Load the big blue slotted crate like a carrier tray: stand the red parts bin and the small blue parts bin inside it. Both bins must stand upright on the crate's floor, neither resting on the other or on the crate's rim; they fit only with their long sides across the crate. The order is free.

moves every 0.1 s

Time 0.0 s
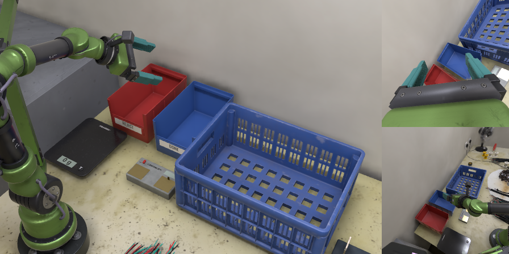C542 R481668504576552539520539410094e412618410

hold
R498502503502501503500
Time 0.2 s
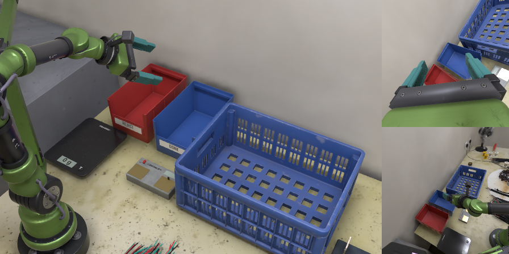C542 R481669504575553539520539410094e412618410

R495506508506504508497
R490512515512508515500
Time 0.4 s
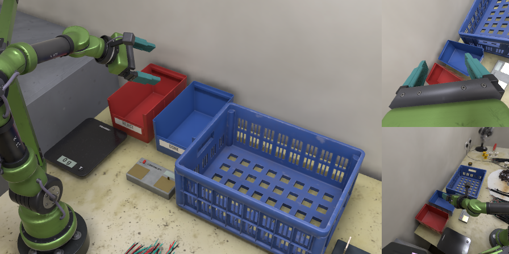C542 R480670506573556539513546412091e413618412

R484517522517513524500
R481519525519517529500
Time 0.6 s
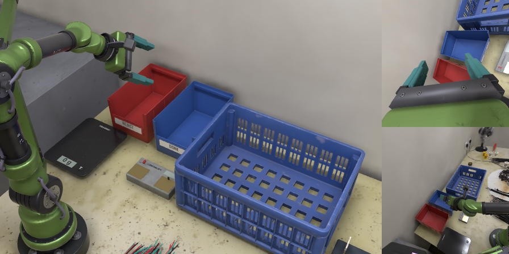C542 R476674511565564540493558419091e414618415

R481520525519519531496
R482519525519520531500
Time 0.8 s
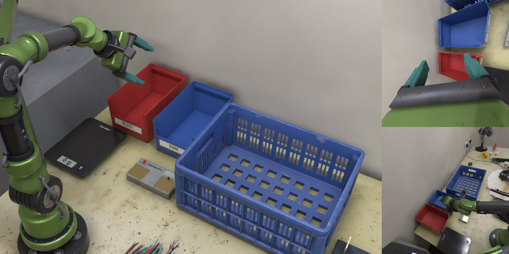C542 R472679516555573541467564431087e417617420

R482518524517522531500
R482517524515523530500
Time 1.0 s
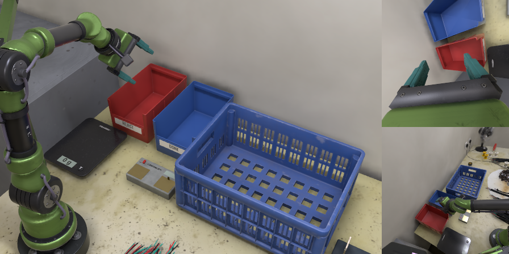C542 R468682522545579541442561446087e419618425

R482517524513524529495
R482519526512525528500
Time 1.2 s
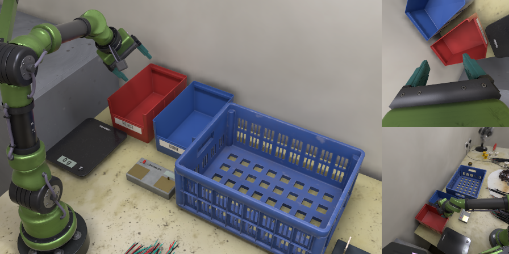C542 R464686527535584542421551464082e421618430

R481521529512527526500
R481522530511529522500
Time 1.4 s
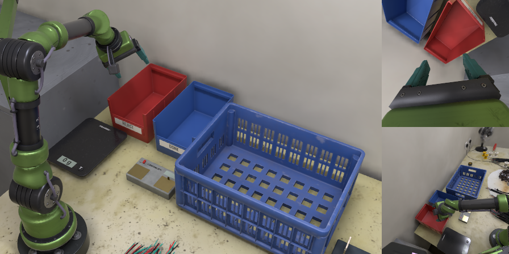C542 R460691533528586542408537486082e424619435

R483523530511532519495e511508527
R486523529511533517500e511510527
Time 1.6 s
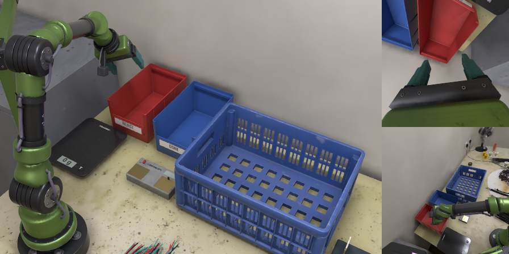C542 R457696540527587542404524512077e426621442

R489523527511534517500e510511527
R490525526509530515500e510513527
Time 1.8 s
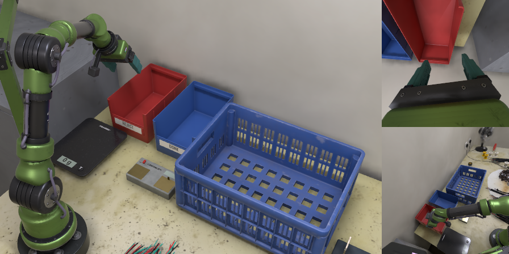C542 R454701546526587542407511536077e428624448

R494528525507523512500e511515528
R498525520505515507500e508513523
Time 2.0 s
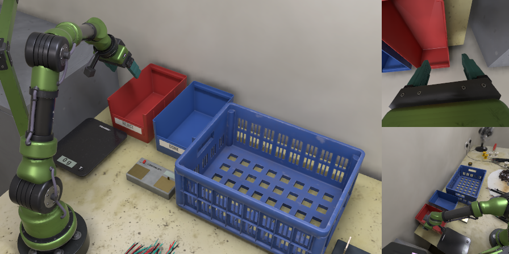C542 R453707551526587542414502550077e430627454

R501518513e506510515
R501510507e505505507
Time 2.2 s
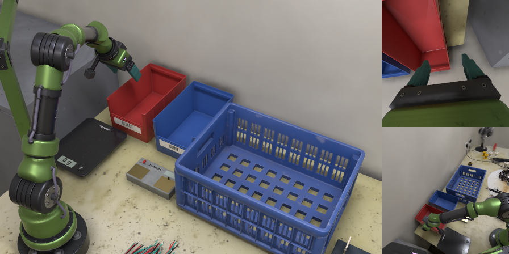C542 R454711553527587542415501553077e432629457

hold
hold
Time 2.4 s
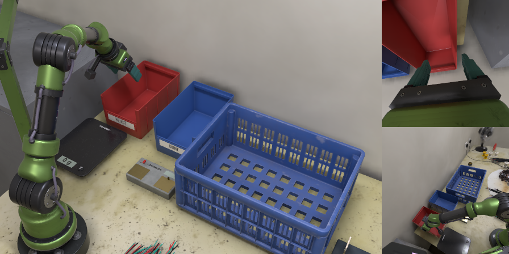C542 R453711553527587542415500553077e432630458

R501500500
hold
R499500501
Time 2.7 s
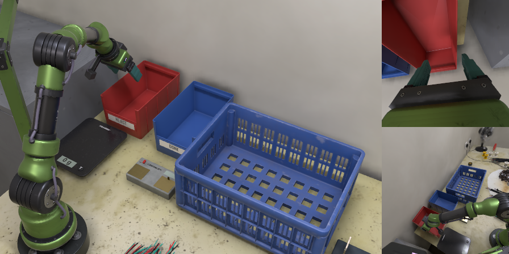C542 R454711554527587542415500553077e433630458

R495501504
R490504509
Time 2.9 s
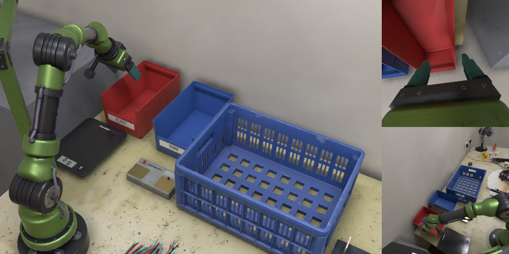C542 R452711555527587542415500553077e432630459

R488512515e503510515
R491520520500500500481e508516520
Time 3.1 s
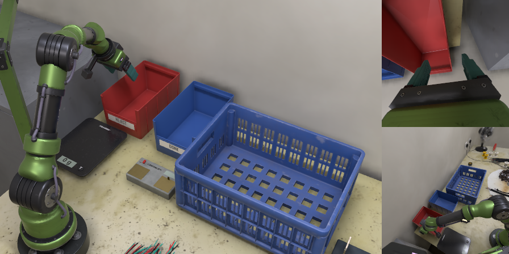C542 R450715558527587542415501553077e432632462

R500529520e511520523
R506532517501500500461e513522521
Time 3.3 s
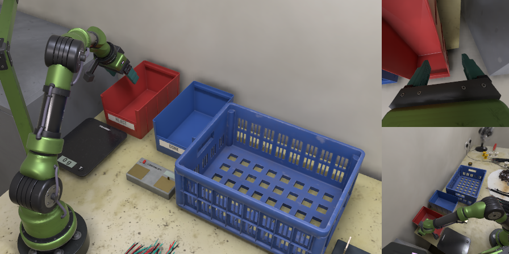C542 R450719562527587542415501553077e435637467

R507526512
R505516508
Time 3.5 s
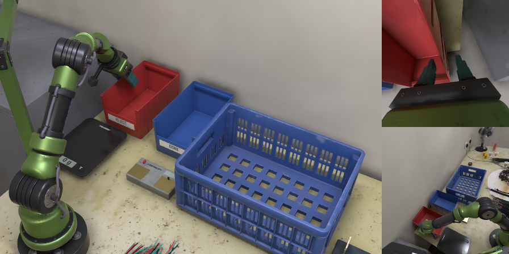C542 R452726565527586542415500553042e437641471

R502507504
hold
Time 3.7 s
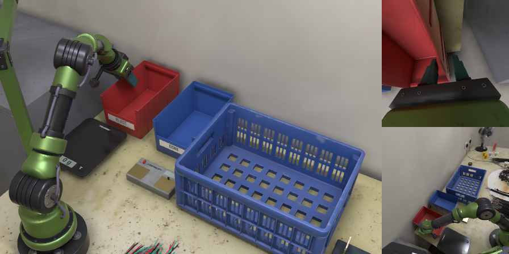C542 R452727566527586543415500553038e437642472

hold
R500500500500500500462
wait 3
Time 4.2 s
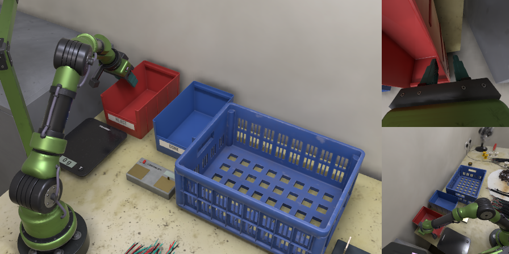C542 R452727566527586543415500553038e437642472

hold
hold
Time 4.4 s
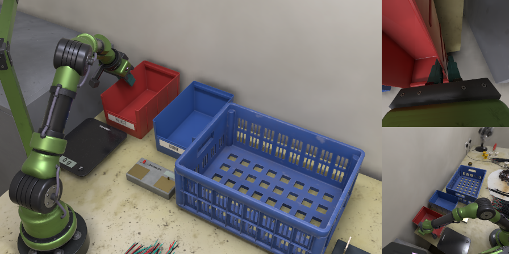C542 R452727566527586543415500553010e437642472

hold
hold
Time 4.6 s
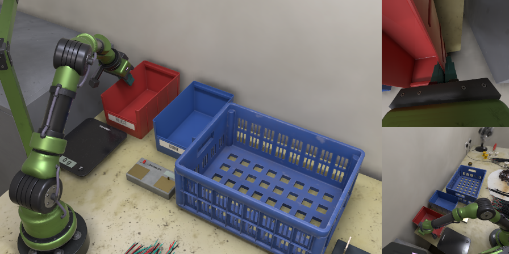C542 R452727566527586542415501553007e437642472

R500500500500500501500
hold
hold
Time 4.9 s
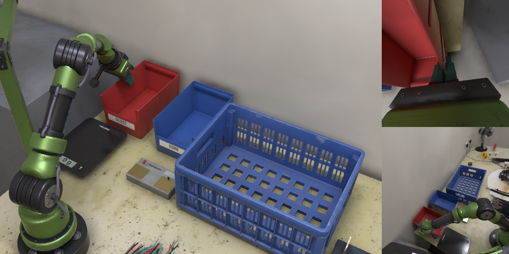C542 R452727566527586542415501553007e437642472

R500499500
R500495500
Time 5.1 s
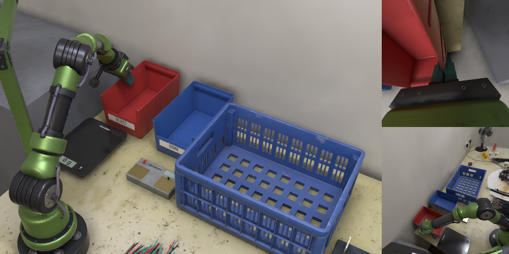C542 R452727566527586542415501553007e437642472

R499487500
R499474499
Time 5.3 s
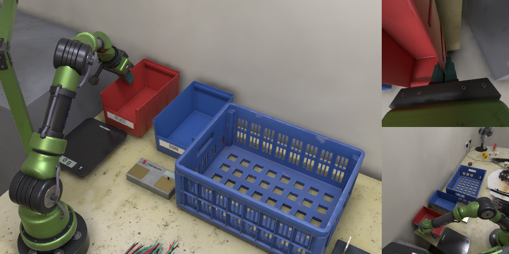C542 R452724565526587543415499553007e438641471

R499462498
R497452493
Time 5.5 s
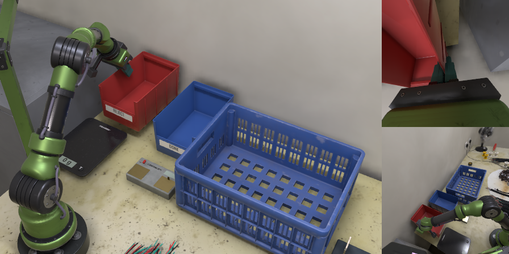C542 R451715565526587543415499553007e437638468

R493447488
R494446483
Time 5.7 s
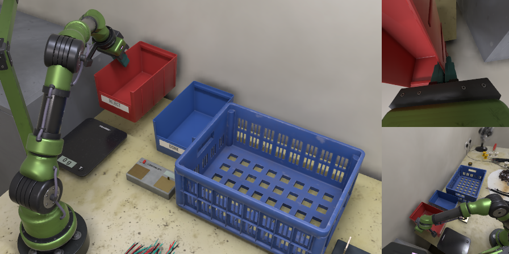C542 R450703562526587543415499553007e436634463

R496448479
R503451474
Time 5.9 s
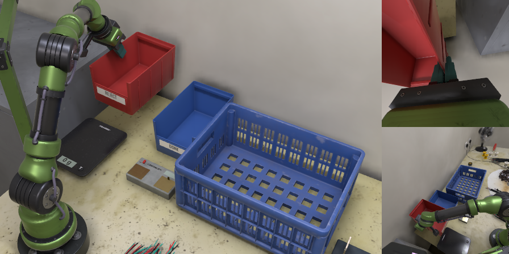C542 R449692557526587543415499553007e434630457

R511456470
R521463466
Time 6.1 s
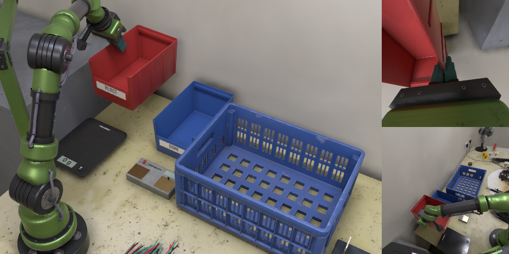C542 R452683550526587543415499553007e433625450

R528471463
R535480462
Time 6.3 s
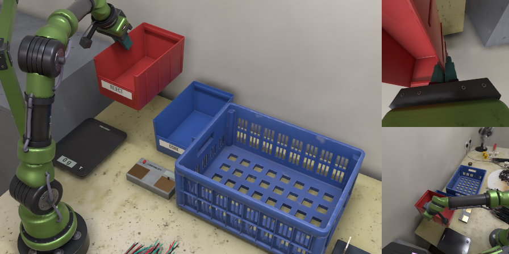C542 R459678542526586543415499553007e431622442

R540488462
R543494463
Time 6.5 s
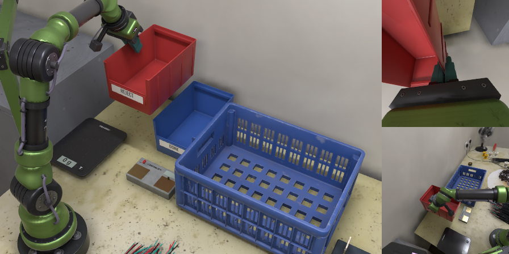C542 R467676534526586543415499553007e430620436

R544498464
R544500464
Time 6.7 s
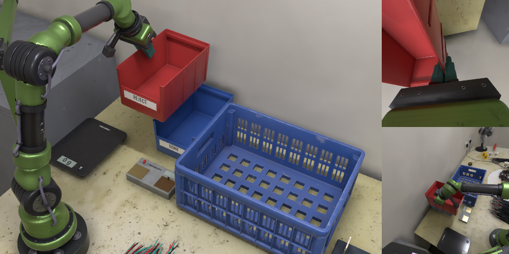C542 R477676526526586543415499553007e429619432

R544500464
R544499464
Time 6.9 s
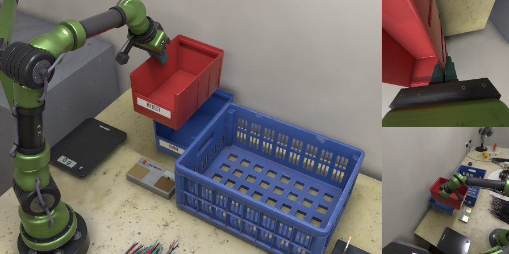C542 R486676519526586543415499553007e429619430

R544499464
R544500465
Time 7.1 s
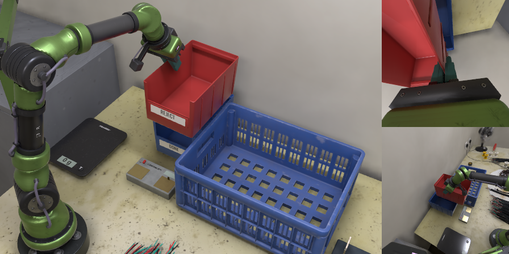C542 R496676511526586543415499553007e430619428

R544500465
R544499464
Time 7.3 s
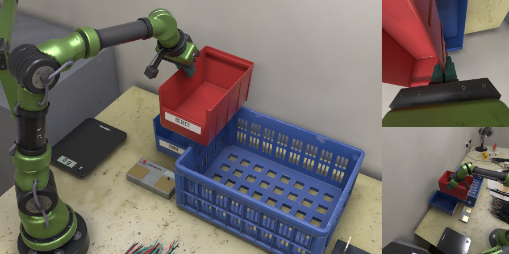C542 R505676503526587543415499553007e432619427

R544499464499501498500
R544500464
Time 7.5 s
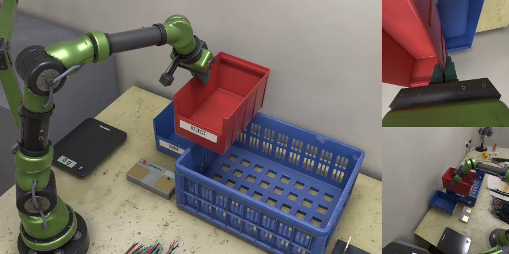C542 R515676496527586543415500553007e435620427

R543500465499500499500
R543499464
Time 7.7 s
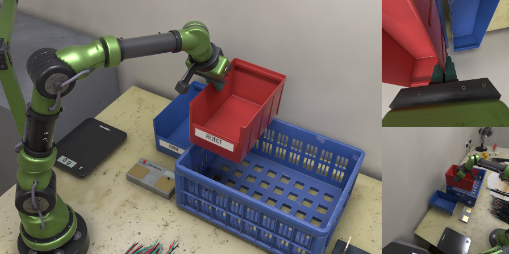C542 R524676488526587543415500553007e440621426

R544499465
R544500464
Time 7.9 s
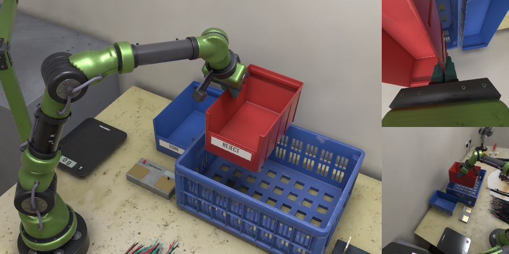C542 R534676481526587543415500553007e446623425

R543500465
R544499465
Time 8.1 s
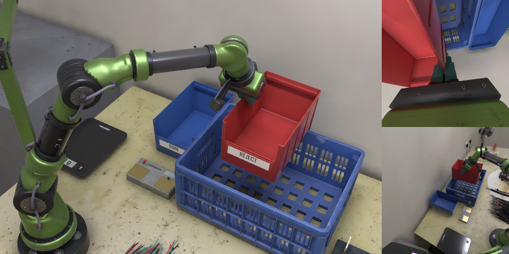C542 R543676473526587543415500553007e452626424

R543499465
R539500468
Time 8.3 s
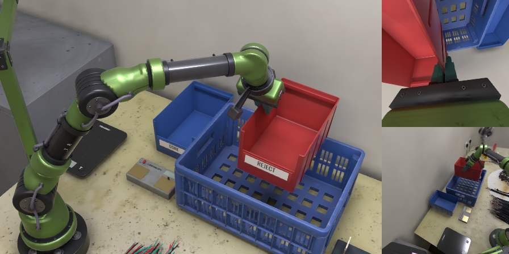C542 R552676465526587542415500553007e460630423

R533499474
R523499482
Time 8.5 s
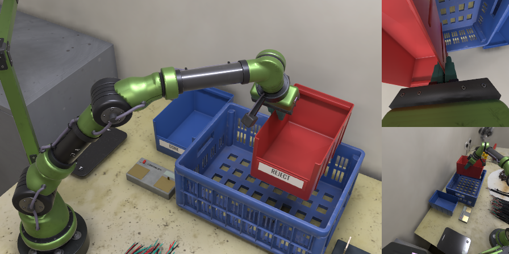C542 R558677460526587542415500553007e466635421

R514499488
R507499495
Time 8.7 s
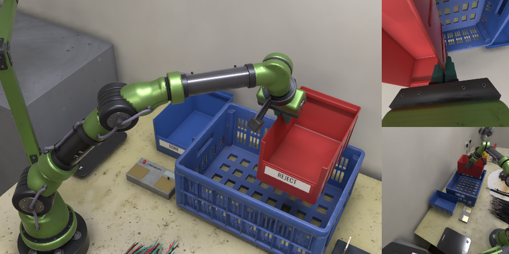C542 R561677458526587542415500553007e469637421

hold
R500499500
hold
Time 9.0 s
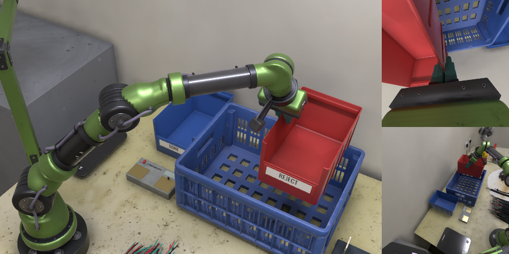C542 R561677458526587542415500553007e470638421

R500499500
R500504500
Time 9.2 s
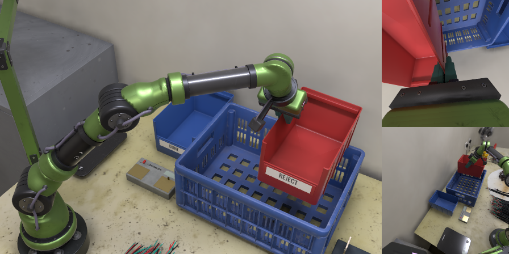C542 R561677458527587542415500553007e470638421

R500511500
R500522500
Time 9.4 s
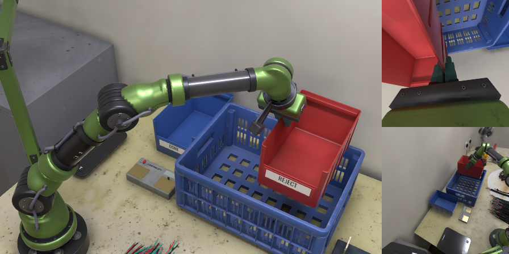C542 R561680458527586543415500553007e469637421

R500533500
R500544499
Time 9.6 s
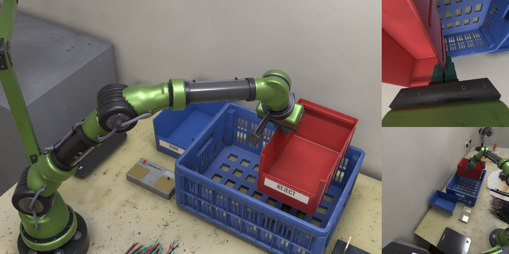C542 R561689459527586543415500553007e469637420

R500551499
R499554500
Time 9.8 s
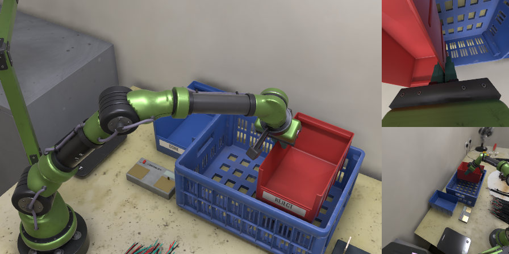C542 R561700459527586543415500553007e470638419

R499552500
R500545499
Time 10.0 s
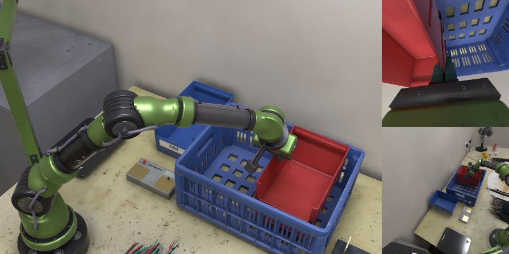C542 R561712459527586543415500553007e472640418

R500537499
R500526499
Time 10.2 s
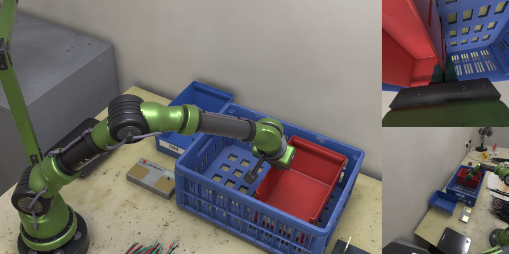C542 R561719458527586543415500553007e474642418

R500517500
R500511500
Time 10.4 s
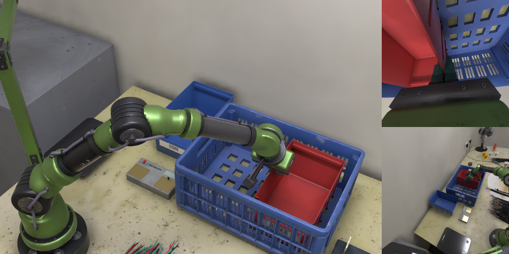C542 R561722458527587542415500553007e475643417

R500507500
R500504499
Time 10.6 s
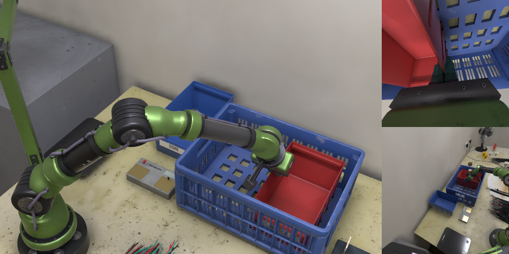C542 R561724459527586542415501553007e476644417

R499503499500500501515
R499502500
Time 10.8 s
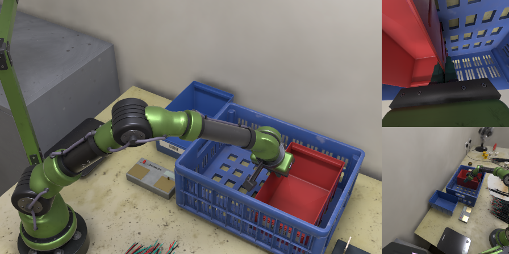C542 R561724458527586542415501553007e476644417

hold
hold
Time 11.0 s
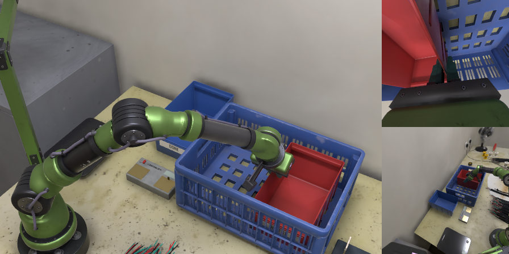C542 R561724458527586542415501553020e476644417

hold
hold
hold
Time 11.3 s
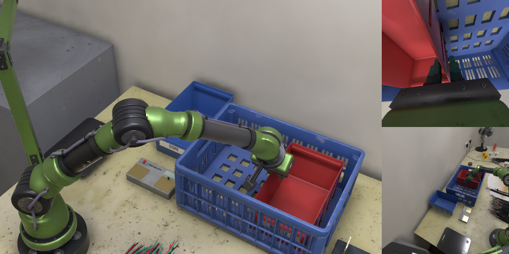C542 R561724458527587542415500553022e476644417

hold
R499495497
R496488494
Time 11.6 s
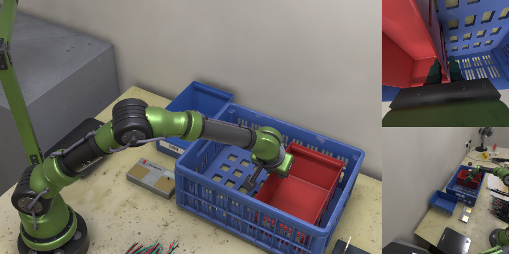C542 R561724458526587542415500553022e476644417

R493477489
R489467486500500500503
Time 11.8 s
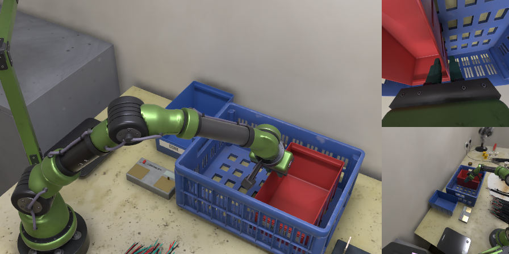C542 R559719456527587542415500553022e473641416

R484463493
R480465504500500500508
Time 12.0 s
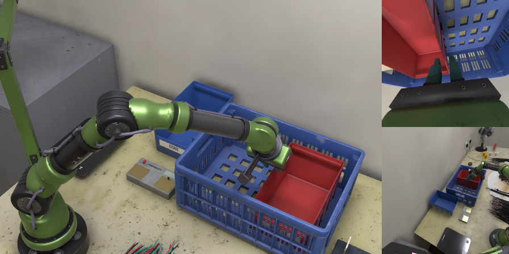C542 R556711454527586543415500553023e468636415

R475470520
R471476531500500500507
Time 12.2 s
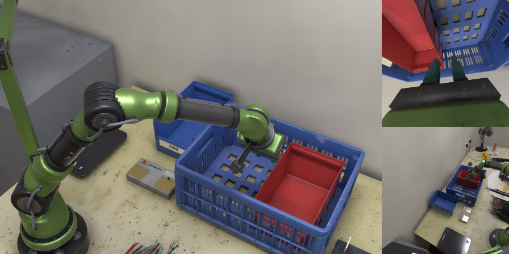C542 R551704457527586543415500553030e463632417

R468482537
R466487539499499501506
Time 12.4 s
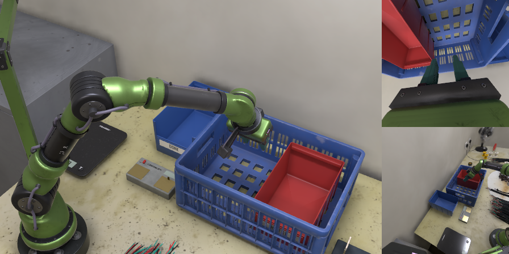C542 R544700465527586542415501553037e457628419

R465493540498499502500
R465497540497500502506
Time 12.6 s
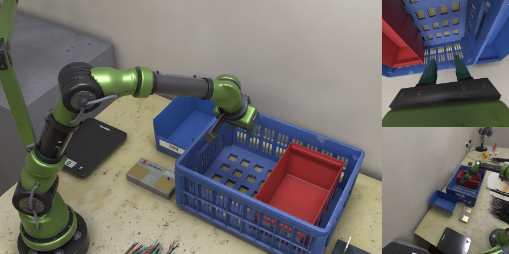C542 R536698474526587541415500553043e452626423

R464499540496500503500
R464500540495500504507
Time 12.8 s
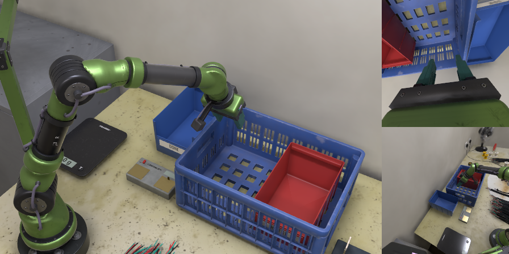C542 R529698483524589539415500553049e449624426

R464500539494500504500
R464501539494500504506
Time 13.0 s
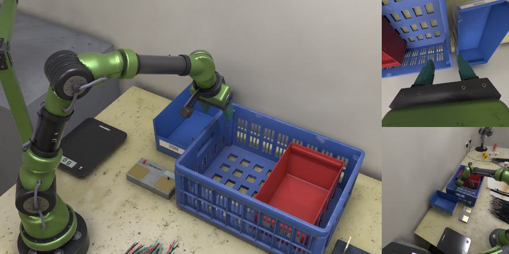C542 R521698491522591535415500553056e446624429

R465501539494500504500
R464501539494500504505
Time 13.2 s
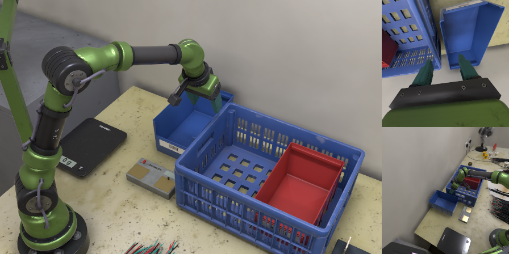C542 R513698499519593530415500553062e445624433

R464502539494500504500
R465505539495500504507
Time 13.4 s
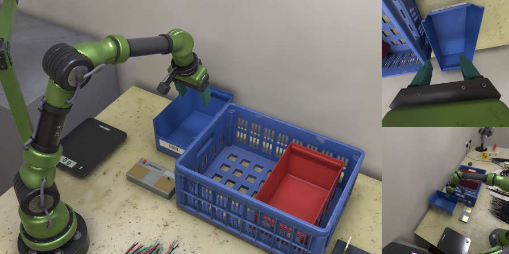C542 R505699508517595526415500553067e445625437

R467510539495499504500
R469515538495499503500
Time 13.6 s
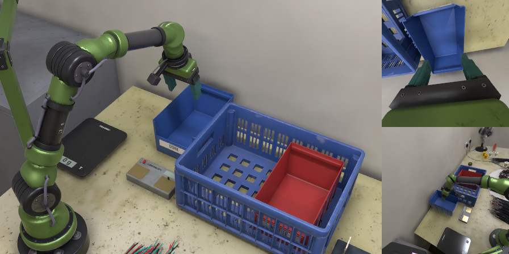C542 R498701516514597522415500553074e446627442

R476522533496500503500
R484527526497500502500
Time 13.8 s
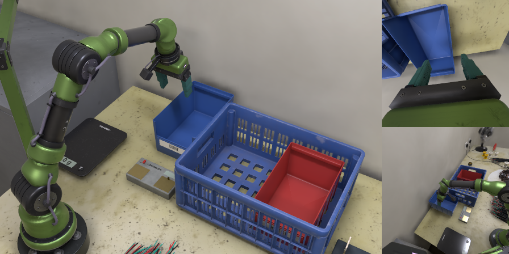C542 R492705524512598519415500553074e447629448

R492524516
R498517508500500500503
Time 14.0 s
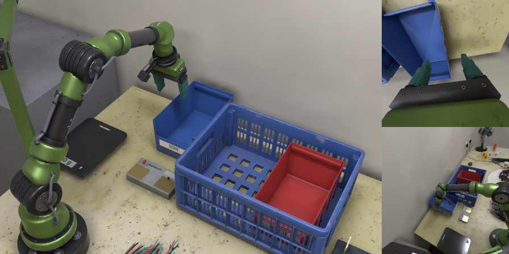C542 R490710527511598517415500553074e448632452

R501508502
hold
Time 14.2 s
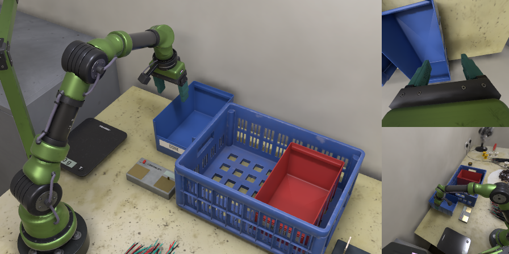C542 R490713528511598517415500553074e449633453

R500500500
hold
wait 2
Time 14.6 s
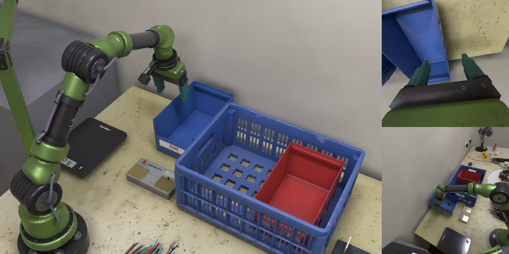C542 R490713528511598518415500553077e449633453

R501506501
R502514503500500500481
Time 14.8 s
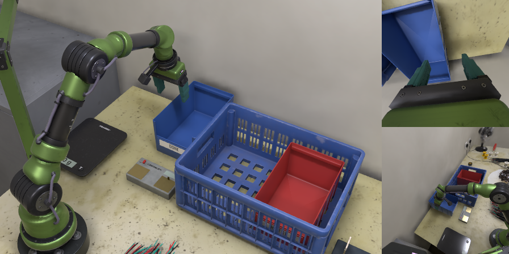C542 R491714529511598518415500553077e449633453

R503525505
R504531506500500500461
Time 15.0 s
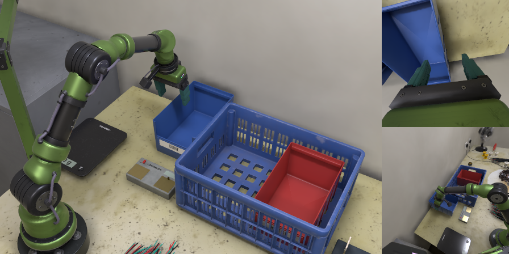C542 R491719530511598517415500553077e451635455

R503528505
R502519503
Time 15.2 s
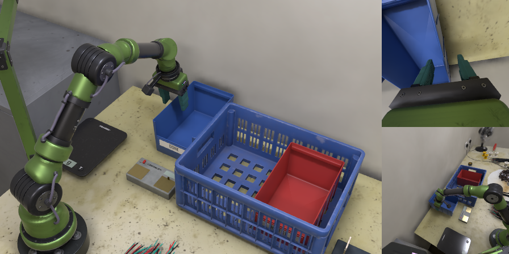C542 R492725531511598517415500553050e453638458

R501509501
hold
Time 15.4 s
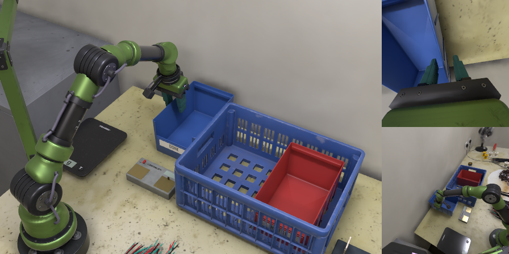C542 R492727531511598517415500553038e453638458

hold
R500500500500500500462
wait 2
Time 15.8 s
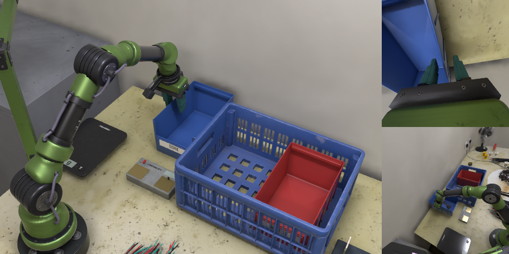C542 R492727531511598517415500553038e453638458

hold
hold
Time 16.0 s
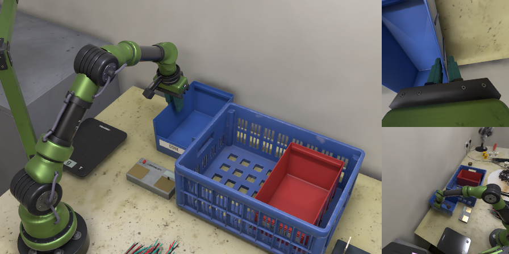C542 R492727531511598517415500553011e453638458

hold
hold
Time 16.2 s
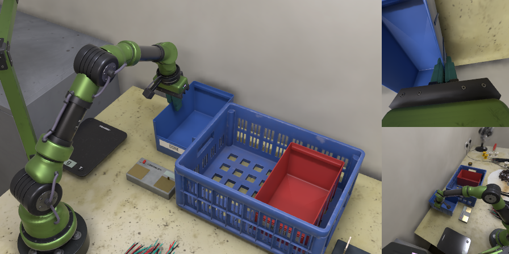C542 R492727531511598517415501553007e453638458

hold
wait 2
R500494500
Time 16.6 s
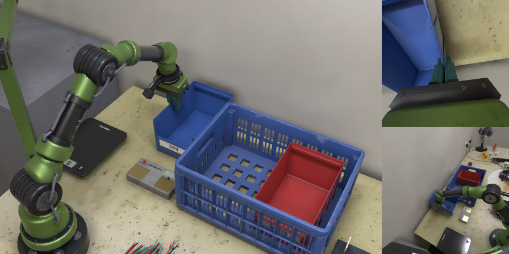C542 R492727531511598517415501553007e453638458

R500487500
R500474500
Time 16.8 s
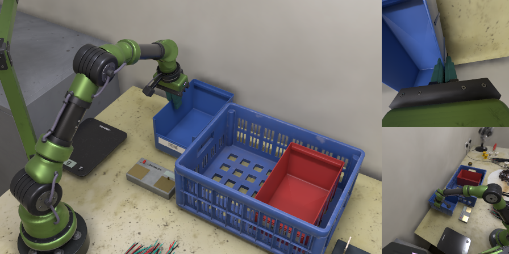C542 R492724531510598517415499553007e453638458

R499462498
R496452494
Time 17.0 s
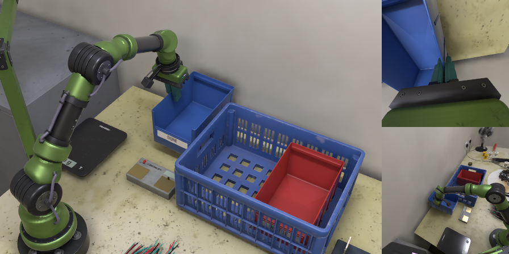C542 R492715530510598518415499553007e451636456

R494448490
R492447487
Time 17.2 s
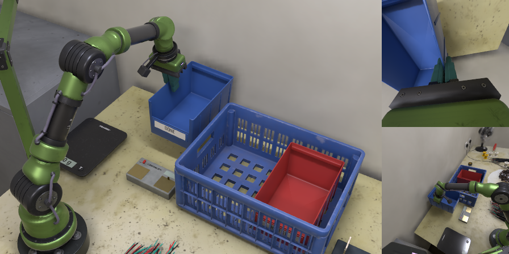C542 R490704528510598518415499553007e448632452

R491447485500500499500
R492447483
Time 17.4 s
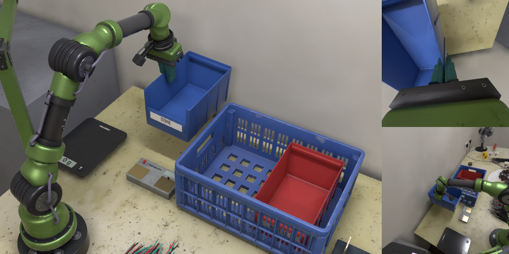C542 R488692524511598518415499553007e444628448

R496450481
R506458473
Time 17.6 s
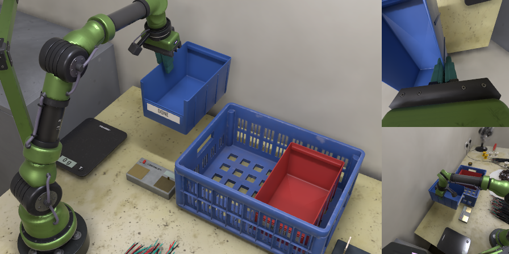C542 R487682520510598518415499553007e441626444

R517468465
R527483460
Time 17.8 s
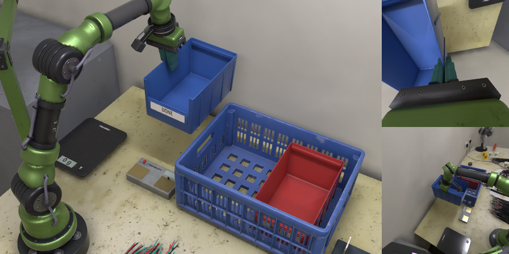C542 R492676512510598518415499553007e440624440

R533494459
R536499458
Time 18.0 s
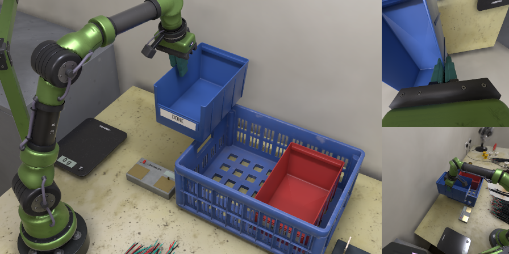C542 R499676503510598518415499553007e440623436

R537500458
R537500458
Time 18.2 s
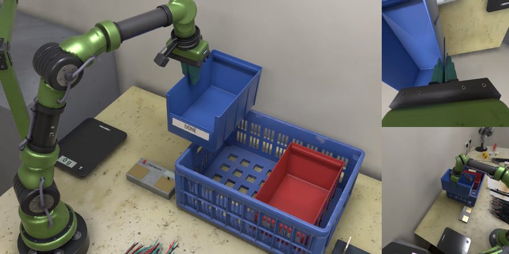C542 R507676494510598518415499553007e441623434

R535500459
R532500463
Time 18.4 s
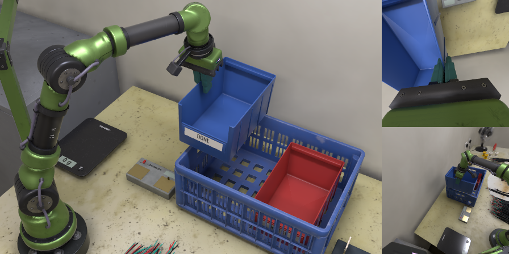C542 R515676485510598518415499553007e443623432

R527500469
R519500478
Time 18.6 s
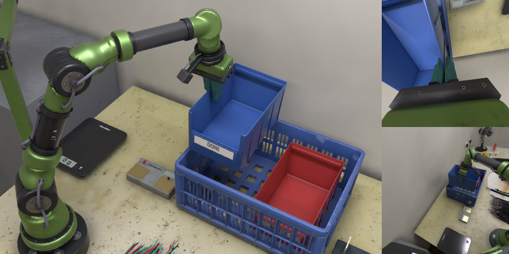C542 R520677479510598518415499553007e446624431

R512499487
R505499494
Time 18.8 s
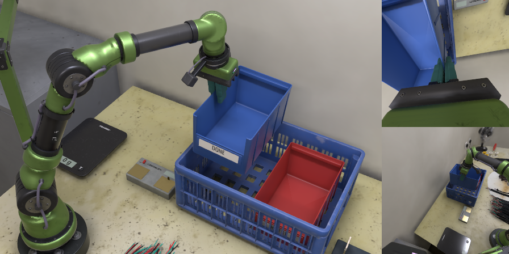C542 R522677477510598518415499553007e447624430

hold
R500499500
hold
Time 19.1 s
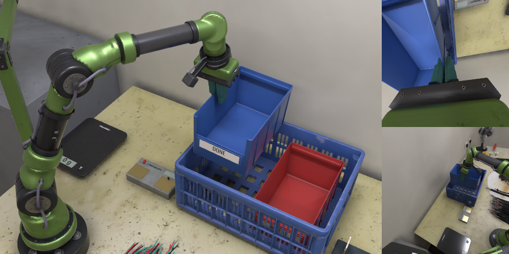C542 R522677477511598518415499553007e447624430

R500500500
R500504500
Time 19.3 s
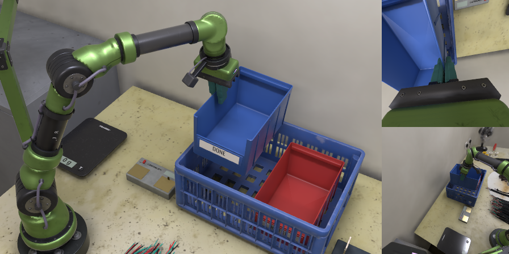C542 R522677477511598518415499553007e447624430

R501511500
R501523500
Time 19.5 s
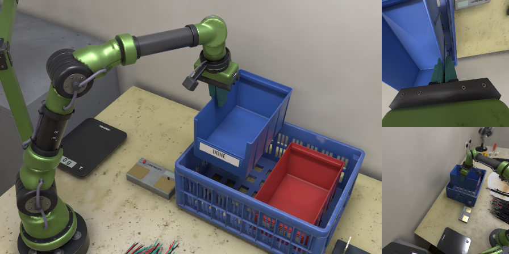C542 R522680477511598518415500553007e447624430

R501534500
R500544500499500499500
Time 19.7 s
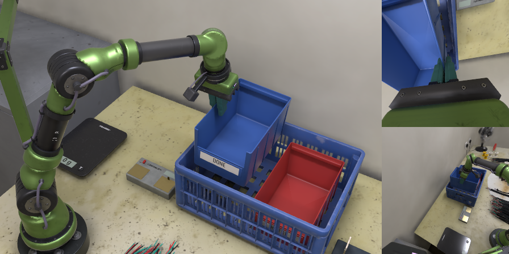C542 R522689477511598518415500553007e448624430

R500550500
R499552500
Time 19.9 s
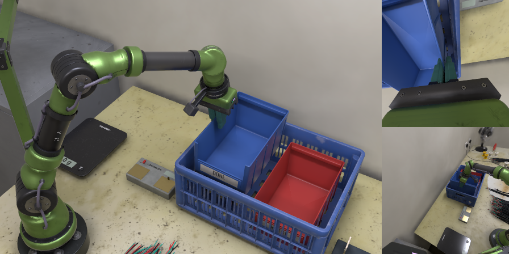C542 R522700477511598518415500553007e449625431

R500551499
R500545499
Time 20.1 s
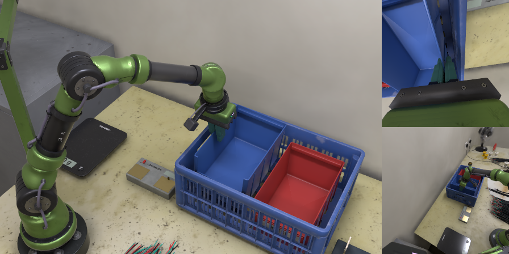C542 R522712477511598518415500553007e452626432

R500537500
R500526500
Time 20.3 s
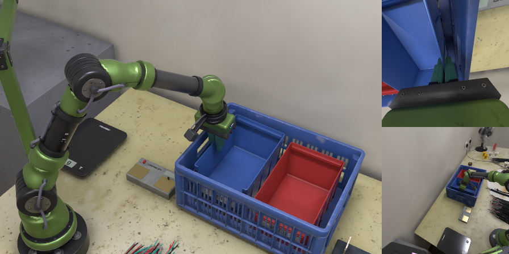C542 R522719477511598518415500553007e455628432

R500517500
R500511500
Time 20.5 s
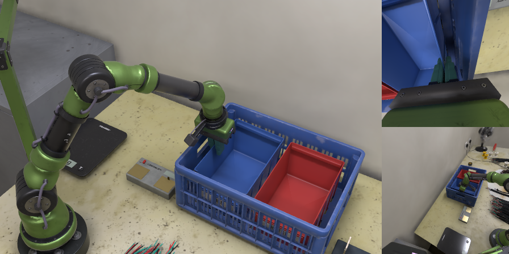C542 R522723477511598518415500553007e456629433

R500507500
R500504500
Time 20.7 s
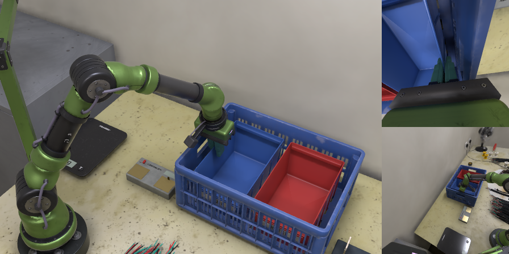C542 R522724477512598517415501553007e457630433

R500503499501500501515
R500502499501500501500
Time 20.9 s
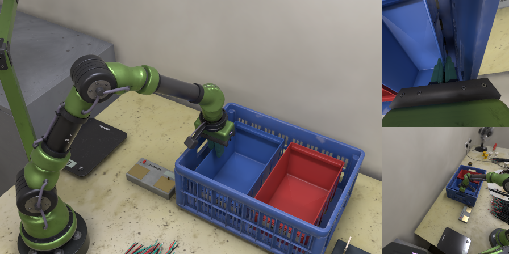C542 R522724477511598518415500553007e457630433

hold
hold
hold
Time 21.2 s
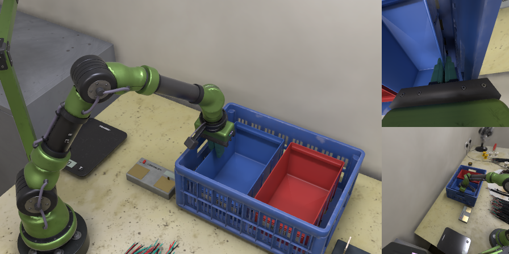C542 R522724477512598517415501553007e457630433

hold
hold
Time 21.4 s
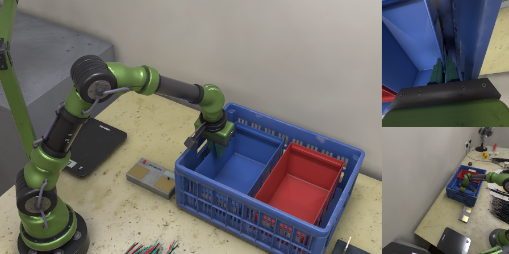C542 R522724477511598517415500553018e457630433

hold
hold
hold
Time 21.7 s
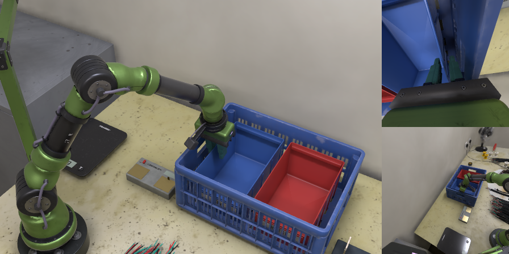C542 R522724477511598518415500553022e457630433

R499493499
R498485498
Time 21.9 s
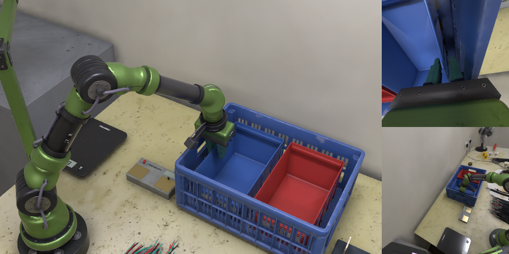C542 R522723476511598518415500553022e457629433

R497471495
R495459492
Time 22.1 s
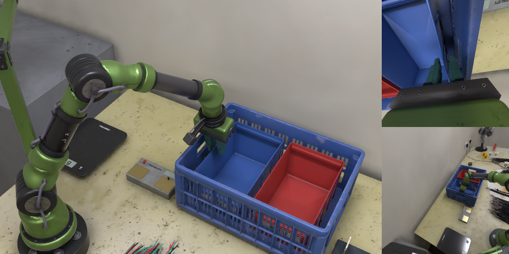C542 R522718476511598518415500553022e454628432

R493450491
R490447490500500499531
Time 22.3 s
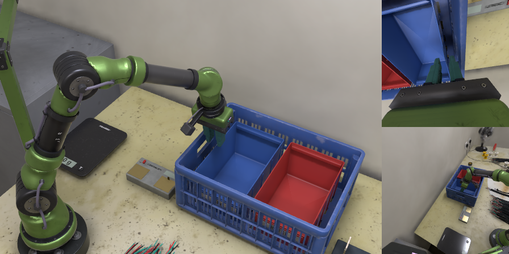C542 R520707474511598518415500553022e449625430

R483450489500501494500
R476454488501501488540
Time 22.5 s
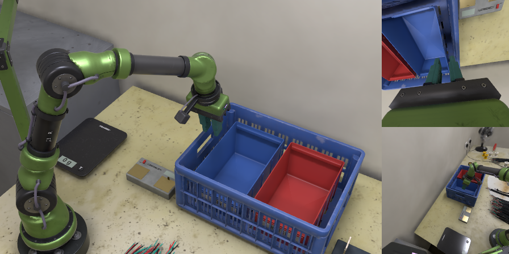C542 R517696471515597518416503553024e440621427

R472460488501501486540
R473466489501501486540
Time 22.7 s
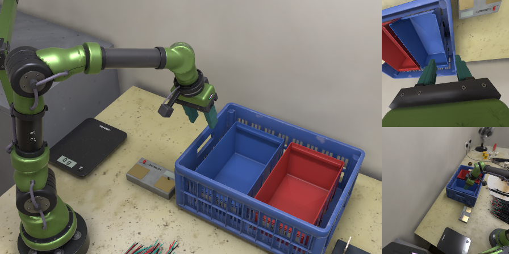C542 R511687468526595519417512554053e427618423

R479476493501501490540
R487485496500501494500
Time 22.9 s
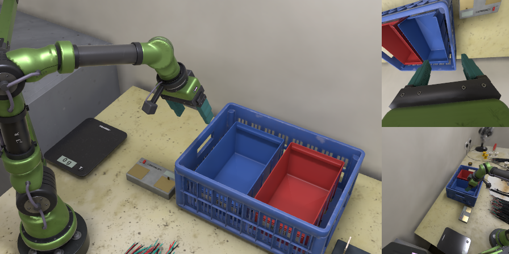C542 R506681467534592520418519555082e418617420

R494493498
hold
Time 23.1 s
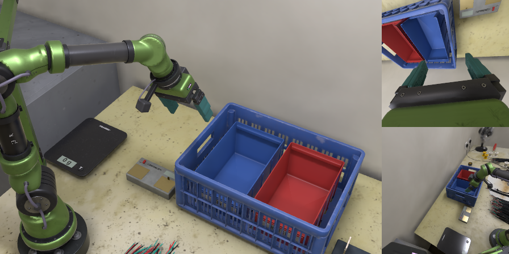C542 R504679466536591519419521555093e415617420

hold
hold
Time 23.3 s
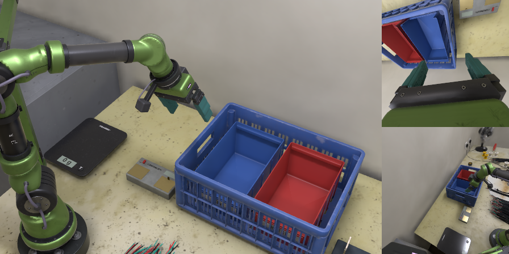C542 R504679466536591519419520555093e415617420

hold
hold
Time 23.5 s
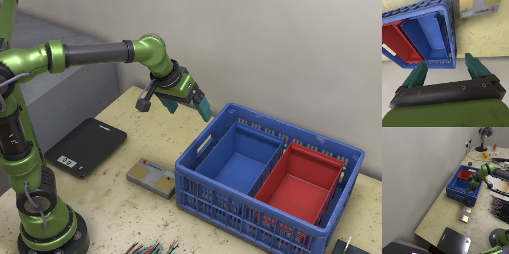C542 R504679466536591519419520555093e415617420

hold
hold
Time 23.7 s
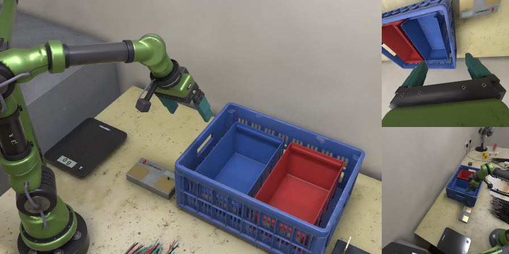C542 R504679466536591519419520555093e415617420

hold
hold
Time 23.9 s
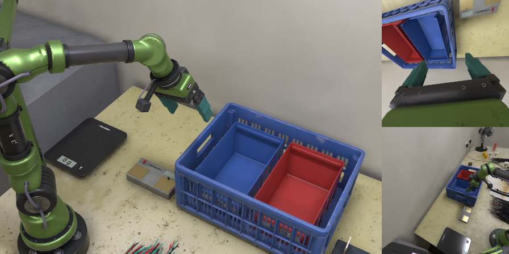C542 R504679466536591519419520555093e415617420

done
